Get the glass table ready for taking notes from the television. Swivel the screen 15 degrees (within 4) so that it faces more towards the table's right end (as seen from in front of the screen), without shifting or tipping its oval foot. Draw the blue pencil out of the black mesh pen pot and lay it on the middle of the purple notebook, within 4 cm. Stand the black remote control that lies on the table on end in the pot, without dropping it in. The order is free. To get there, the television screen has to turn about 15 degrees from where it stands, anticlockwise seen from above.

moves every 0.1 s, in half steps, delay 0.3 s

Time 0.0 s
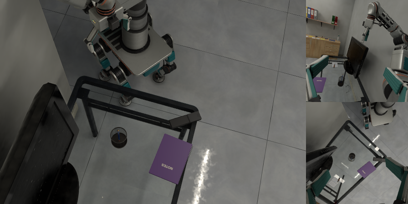C567 R475788435500600500578500562144e417763481 L548787514442507419418495557144e637850565

hold
R500504500 L500504500
R502516498e502514498 L502516498e514506516
R502532496e504530496 L502532496e522516524
R504550496502500502500e504546494 L504550496502500502500e528528526
R506564494e500556490 L506562494e528542524
R504570494e498558488 L504568494e526548518
R504566496e498556492 L504564496e524546508
R502560496502500500500e502554496 L502558496e522542500
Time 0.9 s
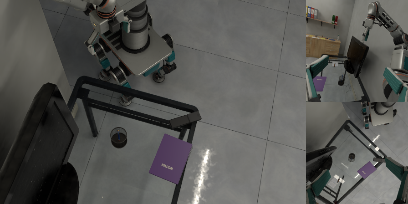C567 R475792434500600500578500562144e417768480 L548792514442507419418495557144e640852568

R502556498e504552496 L502554496e520538492
R502554498e506552496 L502554496502500500500e520536488
R502556498e504552496 L502556498e522536488
R502554498e504552498 L502554500e522534486
R500552500e504552498 L500552500e522532484
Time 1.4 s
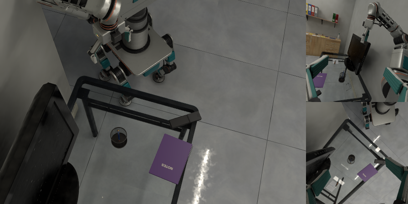C567 R476806433500600501578500562144e417780478 L549805513442507419418494557144e645862570

R500550500e502552500 L506556492502500502500e522542482
R498548502e500552502 L516568478506502506500e522564480
R496542506e502550506 L526576466510502508500e520580474
R494528508498500500500e504546514 L528566466510502508500e518572470
R492512510e502530516 L520542476506500506500e512546476
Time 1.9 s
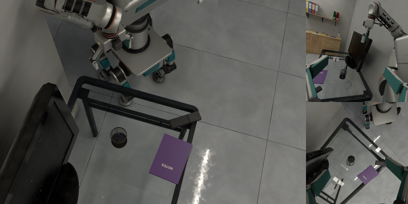C567 R476818433500600501578499562144e417791478 L550817512443508418418493557144e649869567

R492500510498500500500e500514514
Re498502508
R498500502500500500500
hold
hold
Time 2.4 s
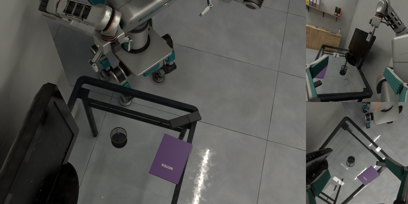C567 R475823434500600500578500562144e417799480 L554828507442509419419486557144e652881562

hold
R492530484492490502460
R489562464484480502460 L500500500
R487592438478470506460
R489602424476466512460
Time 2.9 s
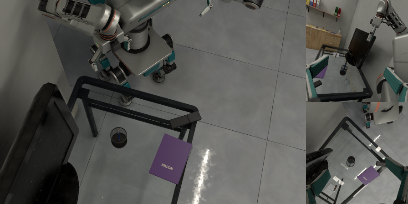C567 R475823435500600500578500562144e417799480 L554828507442509419419486557144e652881562

R493606418476464518460
R497608418480464524460
R497610416484466528460
R495610418488466530460
R493608422492466534464e517522450
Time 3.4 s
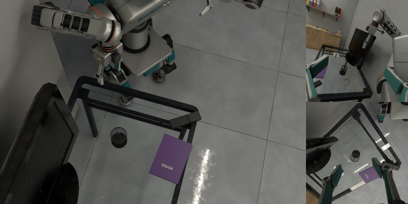C567 R472840423495599486564514575075e408809470 L554828507442509419419486557144e652881562

R489606426494468534500
R485606432497468536500
R481606438501470536500
R477604446503470536500
R473602452505470536500
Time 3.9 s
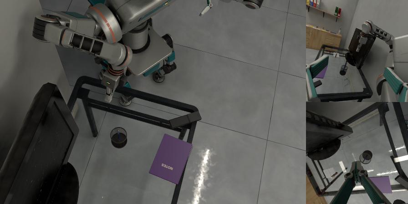C567 R471862406479594474539532586000e410814460 L554828507442509419419486557144e652881562

R467600458507470536500
R463598463511470536500
R456596469513470536500e529520462
R452594473513470536500
R448590479513472536500
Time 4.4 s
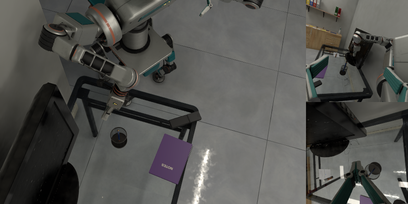C567 R466884394460587470509536593000e417816452 L554828507442509419419486557144e652881562

R446584485515472536500
R444576491515472536500
R442570493516470534500
R442560495516470534500
R444550497516472532500
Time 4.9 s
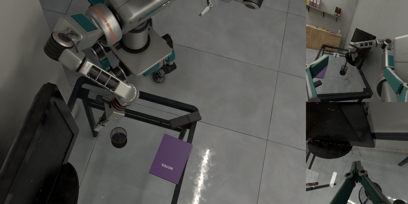C567 R457902389446578469484526595000e423820444 L554828507442509419419486557144e652881562

R450538499514474530500
R458526499512478526500
R472514500
R488506500
R496502500500498502500
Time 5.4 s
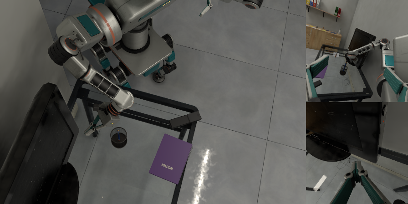C567 R444916388434566464458506590000e428821441 L554828507442509419419486557144e652881562

hold
hold
hold
R484502508
R468502514
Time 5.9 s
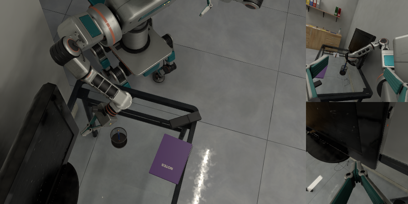C567 R440918388431562462452500588000e429821440 L554828507442509419419486557144e652881562

R454502519
R452502521
R450502521
R450502521
R444502521
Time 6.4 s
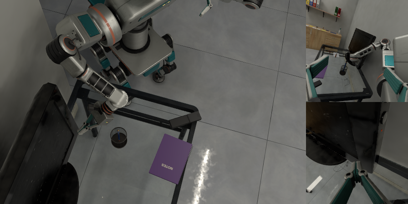C567 R435918390431562462452501588000e425821442 L554828507442509419419486557144e652881562

R446502519
R446502517
R446500517
R444500515
R444500513
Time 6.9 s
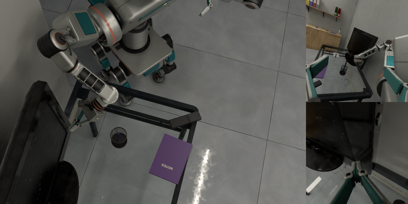C567 R424919394432562462452501587000e416820448 L554828507442509419419486557144e652881562

R448500511
R456500509
R470500508
R484500504
hold
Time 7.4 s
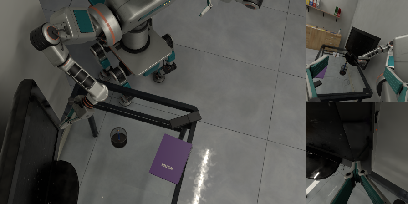C567 R413919397432562462452501588000e408819455 L554828507442509419419486557144e652881562

hold
hold
hold
R530492500504494496500
R564484501510488492500
R602474503516480486500
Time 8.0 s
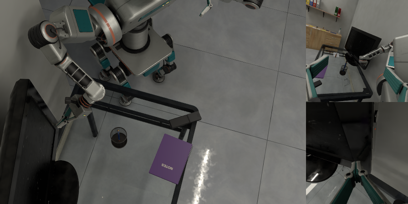C567 R410919398431562462452500588000e406819457 L554828507442509419419486557144e652881562

R624472508518476482540
R634472512518474482500
R638474514518472484500
R640476516514474488500
R642478516512474490500
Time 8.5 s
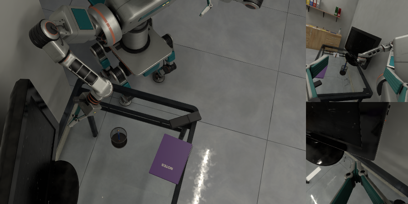C567 R427915398441570461442497582000e407817458 L554828507442509419419486557144e652881562

R642480516508476492500e557500461
R642484516506476492500e561506455
R642488516502476496500e569512447
R642492512498474498500e575520441
R634500506492472500500e583526441
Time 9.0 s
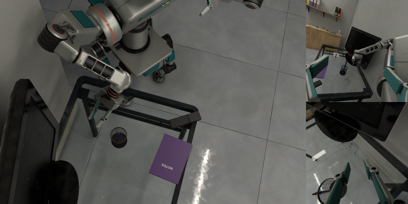C567 R456910402453577457428495570040e416816452 L554828507442509419419486557144e652881562

R620510498486472502500e581530443
R584516489482476504500e567526457
R548518487480482502500
R520514488486488500500
hold
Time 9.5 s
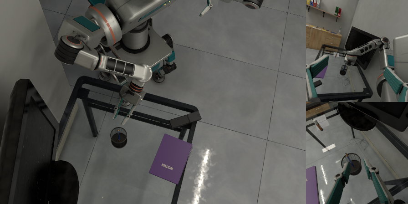C567 R484909403461575446417497555040e433819441 L554828507442509419419486557144e652881562

hold
R500500500
hold
hold
R490516486498500500500
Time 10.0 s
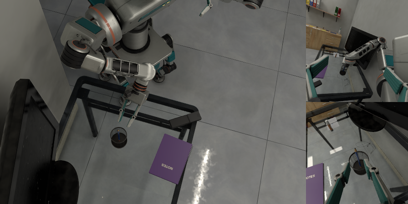C567 R488911401465570438413500550040e439821437 L554828507442509419419486557144e652881562

R482534472
R477548460
R477548460
R480538466
R484528476
R490518484
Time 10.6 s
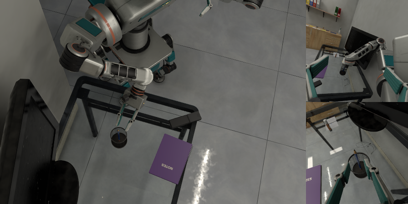C567 R485917397465570438413501550040e437824436 L554828507442509419419486557144e652881562

hold
hold
R500500500500500500460
hold
hold
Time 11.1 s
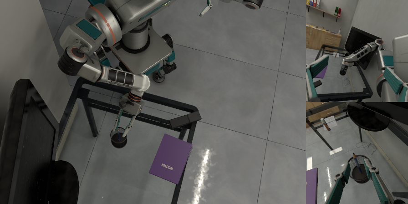C567 R482921392465570438413501550040e436828433 L554828507442509419419486557144e652881562

hold
hold
hold
R500494500
R500466500
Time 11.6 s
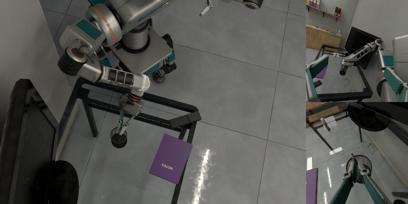C567 R482922392465570438413501550005e436828433 L554828507442509419419486557144e652881562

R500432500
R500398502
R498380502
R498380502
R500392502
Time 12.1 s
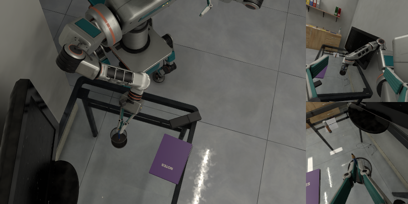C567 R482915392465570438413501549005e434826435 L554828507442509419419486557144e652881562

R500428500
R500462500
R500490500500500502500
hold
R500498500
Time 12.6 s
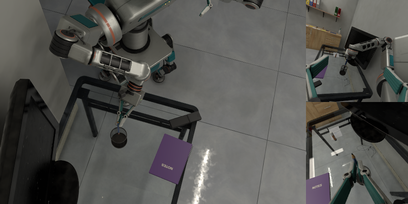C567 R482893393465570438413501550005e428816446 L554828507442509419419486557144e652881562

hold
R504500496498500494500
R512500492494502484500
R522500486492504472500
R530500482491504464500
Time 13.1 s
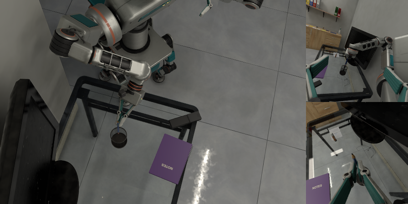C567 R482893393465570438413500550005e428815446 L554828507442509419419486557144e652881562

R538504481493504458500e454552477
R542506479493504454500
R544510477497506452500
R546512477499506452500
R548516477501506452500
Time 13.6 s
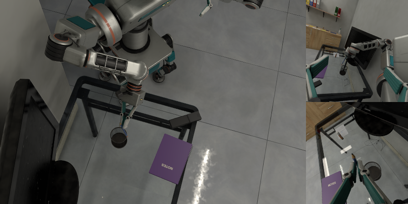C567 R488893390479573435417522551005e422821444 L554828507442509419419486557144e652881562

R548520475503508452500
R550524475507508452500
R550526475509508454500
R552528475511506454500
R552532475515506454500
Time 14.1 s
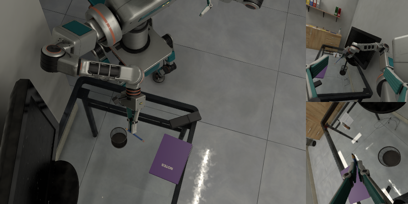C567 R498896384501576435432549555005e415833439 L554828507442509419419486557144e652881562

R552536473517506454500
R550540473521508456500
R550542475523508458500
R550544477525508460500
R550546477527506460500
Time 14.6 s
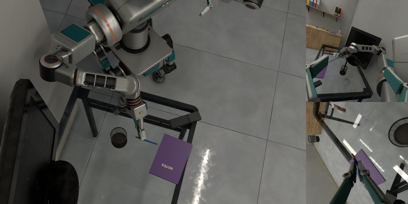C567 R509903379523578442454562564005e411845434 L554828507442509419419486557144e652881562

R548550477531506462500
R546552477533506464500
R544554477534506466500
R542556479536506469500
R540558481538506473500
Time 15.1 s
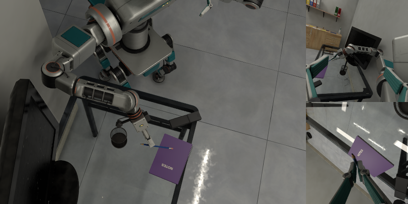C567 R519912374542579455475558578005e412854431 L554828507442509419419486557144e652881562

R538560483540506475500
R536560485542506477500
R530560484542506481500
R526558488544506485500
R522554490542504487500
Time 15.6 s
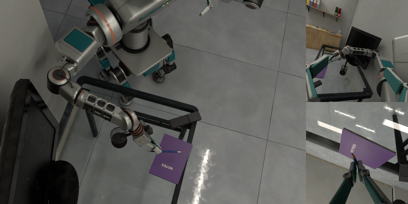C567 R528924369557578475490537592005e417860427 L554828507442509419419486557144e652881562

R520550492540504489500e550528479
R516550494532502492500e548520483
R514552494522502494500e542514487
R510552496512502498500e536508489
R506548496e524508492
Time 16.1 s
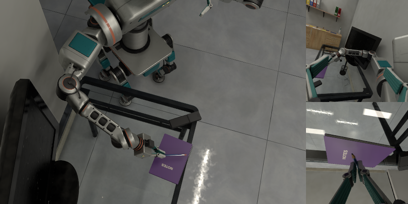C567 R533936367565576497496508600005e426867422 L554828507442509419419486557144e652881562

R502532498502500500500e514506496
R500518500
hold
hold
hold
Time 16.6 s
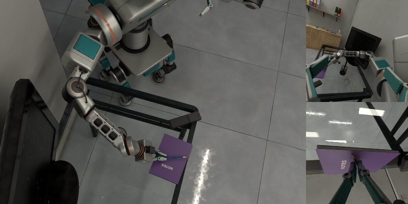C567 R535945366566575502496500600005e433869420 L554828507442509419419486557144e652881562

R500502500
R500502500500500504516
hold
hold
R500500500500500502500
hold
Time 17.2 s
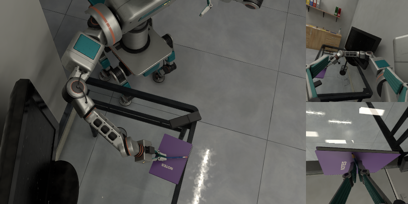C567 R535946366567575502496500600005e433870420 L554828507442509419419486557144e652881562

hold
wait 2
R494470504500498500500e494476504
R488440514498494498540e480458510
R493420542494488496540e464452515
R505426576492482494540e454462519
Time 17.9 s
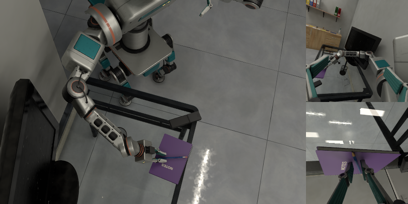C567 R534946366566575502496500600022e433869419 L554828507442509419419486557144e652881562

R516452604494478494540e454474519
R526474618496478494533e462486515
R528492624500480494500e470494512
R530502626502480494500e478502508
R528514622504482494500
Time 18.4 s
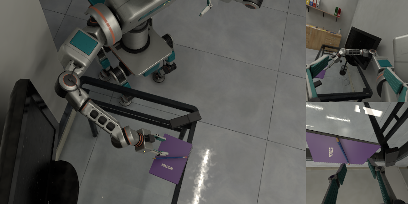C567 R535933379568573506486505599062e426862423 L554828507442509419419486557144e652881562

R530522614506482494500
R531530590510482494500
R529530566510484496500
R521524536508488498500
hold
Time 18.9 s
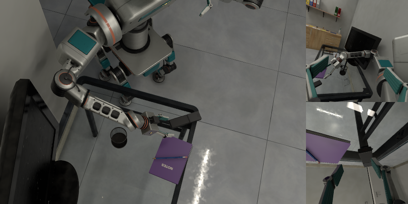C567 R541935404569570516473504596080e422861424 L554828507442509419419486557144e652881562

hold
R500500502
hold
hold
R516516506500500500492
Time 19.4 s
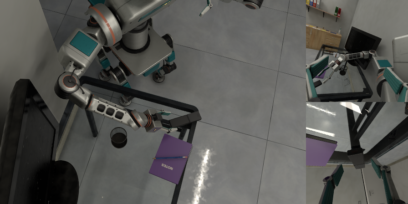C567 R545938411569569524467500594080e426864422 L554828507442509419419486557144e652881562

R534534512
R546546517
R548546515
R540538513
R530530512
R518518506
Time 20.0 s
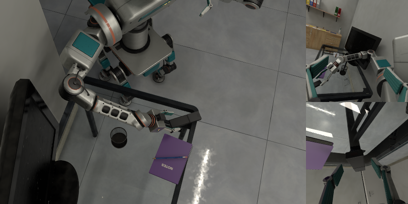C567 R550944413569569524467500594080e430865421 L554829507442509419419486557144e652881562

hold
R502502500
R500500500500500500468
hold
hold
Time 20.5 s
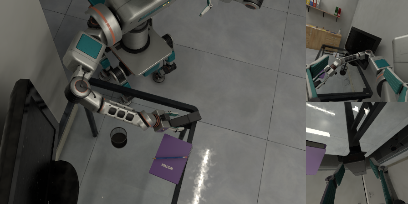C567 R555948414569569524467500594072e437867419 L554828507442509419419486557144e652881562

hold
R500496500
R500476500
R500452500
R500432500
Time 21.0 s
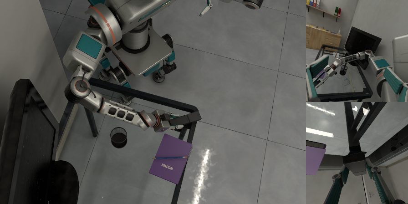C567 R555948414569569524467500594047e437867419 L554828507442509419419486557144e652881562

R500430500
R500450500
hold
hold
hold
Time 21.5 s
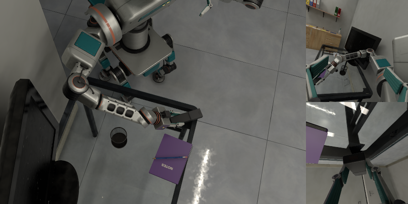C567 R555939414569569524467500594047e435861420 L554828507442509419419486557144e652881562

hold
R498484498488498496500
R496468496476496496500
R492450492464494495500
R488440490458492497500e478436524
R482434486454492499500e476430528
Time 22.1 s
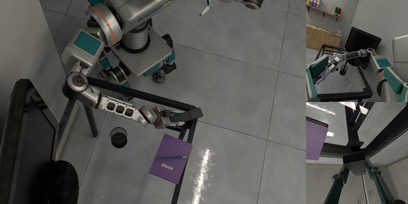C567 R555936414569569523467501594047e435859421 L554828507442509419419486557144e652881562

R476432482454492501500
R468430478454492505500
R462430475454492507500
R456428473454494509500
R450428471454494511500
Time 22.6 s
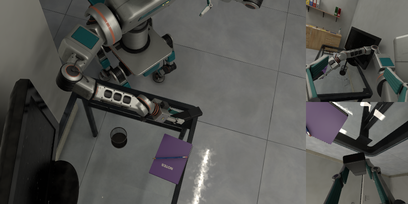C567 R552923412569572505463530588047e430846426 L554828507442509419419486557144e652881563

R446430471456496515500
R442434469456496517500
R436436469458496521500
R432438471460498523500e475444562
R428444471460498527500
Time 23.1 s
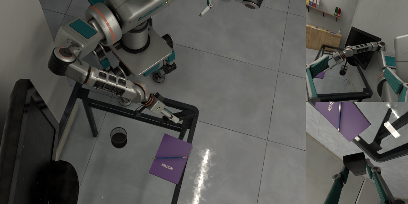C567 R543909406564575484455554572047e424830436 L554828507442509419419486557144e652882563

R426450473462500529500
R422454473464500531500e479462554
R420458477466502534500e475478540
R418468479469504538500e476492526
R420476479471504540500e484494520
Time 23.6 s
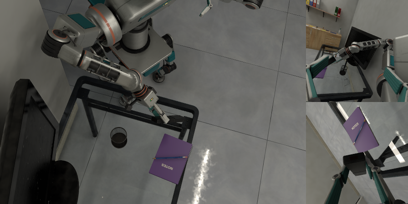C567 R529897400552577463444564553047e419818449 L554829507442509419419486557144e652882562

R420480483475506542500e494486520
R420482485479506542500e502484518
R422488487483508544500e512480514
R424496489485508546500e522480510
R428504491489510548500e532478506
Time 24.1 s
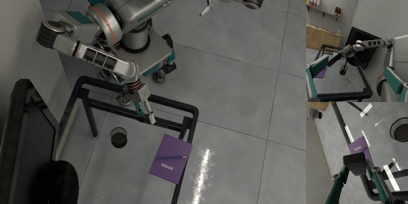C567 R512890396531577444428557540047e414814456 L554829507442509419419486557144e652881562

R430506493493510548500e540478501
R434508495499512548500e548478495
R440510495501512546500e554480491
R446512497505514544500e558486485
R454512495507514542500e556492479
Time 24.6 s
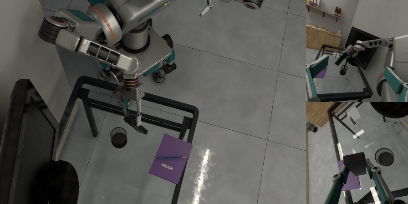C567 R497888393506577436416539539047e418810458 L554829507442509419419486557144e652881562

R458512495510512534500e544498479
R464512495508508524500e528502482
R476510498506504514500e514502490
Re506502494
hold
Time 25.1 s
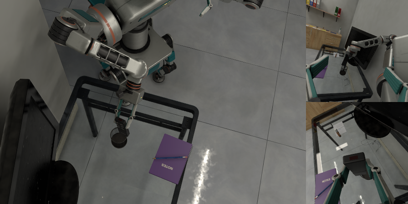C567 R485891392473575440413507548047e429808455 L554828507442509419419486557144e652881562

hold
hold
R500524502e496524476
R502550502e493546452
R500574502e491568434
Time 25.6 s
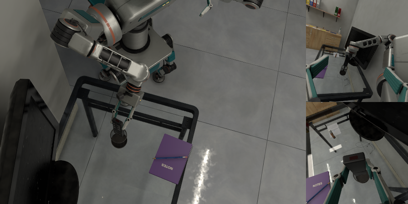C567 R482892392467575442413500550047e430808453 L554828507442509419419486557144e652881562

R500578500498500500500e491572434
R500576500e499562444
R500572500
R500568500
R500562502
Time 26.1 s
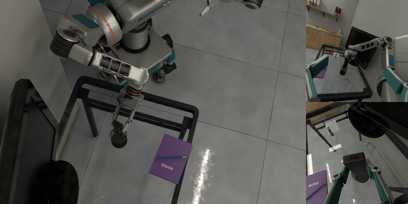C567 R482900392467575442413500550047e429817444 L554829507442509419419486557144e652881562

R500552502
R500542500
R500534500
R502526500
R502516500
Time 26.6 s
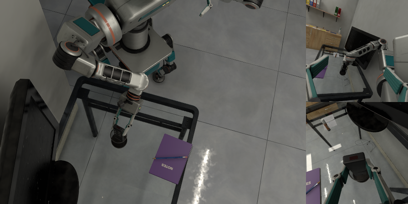C567 R482916392467574442413500550047e431825437 L554828507442509419419486557144e652881562

hold
hold
hold
hold
R500502500
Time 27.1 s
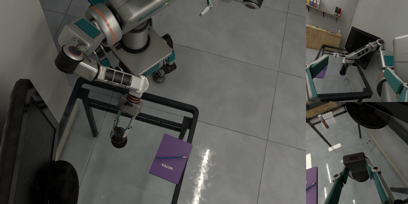C567 R482921392467574442413500550047e433827435 L554828507442509419419486557144e652881562

R500504500
R500506500
R500500500
hold
hold
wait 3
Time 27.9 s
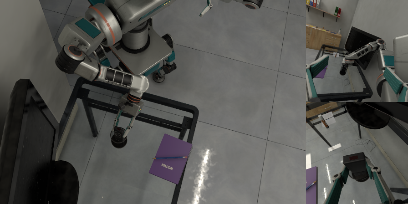C567 R482921392467574442413500550047e433827435 L554829507442509419419486557144e652882562

R498500500500500500528
hold
hold
R500500500
hold
hold
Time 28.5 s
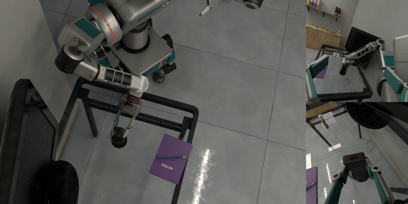C567 R482921392467574442413500550054e433827435 L554828507442509419419486557144e652881562

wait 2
R512476520
R523450540
R535422561
R537410569e510462526
R537414567e510468524
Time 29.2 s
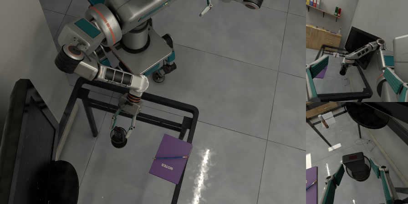C567 R483919394467574442413500550075e433826435 L554828507442509419419486557144e652881562

R531428558502502500500e508478516
R521452538e508486510
hold
hold
hold
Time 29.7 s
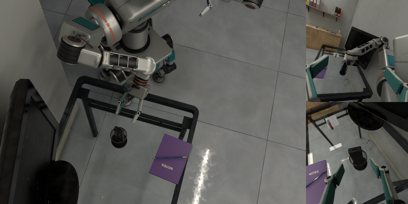C567 R490902407467574442413501550075e435819441 L554829507442509419419486557144e652881562

hold
hold
hold
hold
hold
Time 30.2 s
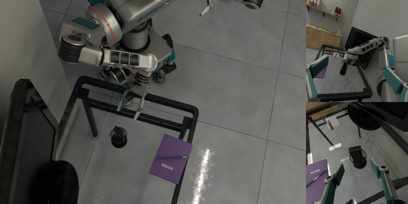C567 R491901408467574442414500550075e436818441 L554828507442509419419486557144e652881562

hold
hold
hold
hold
hold
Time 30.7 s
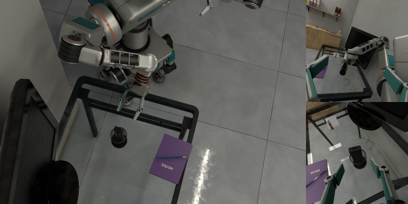C567 R491901408467574442414500550075e436818441 L554828507442509419419486557144e652881562

done
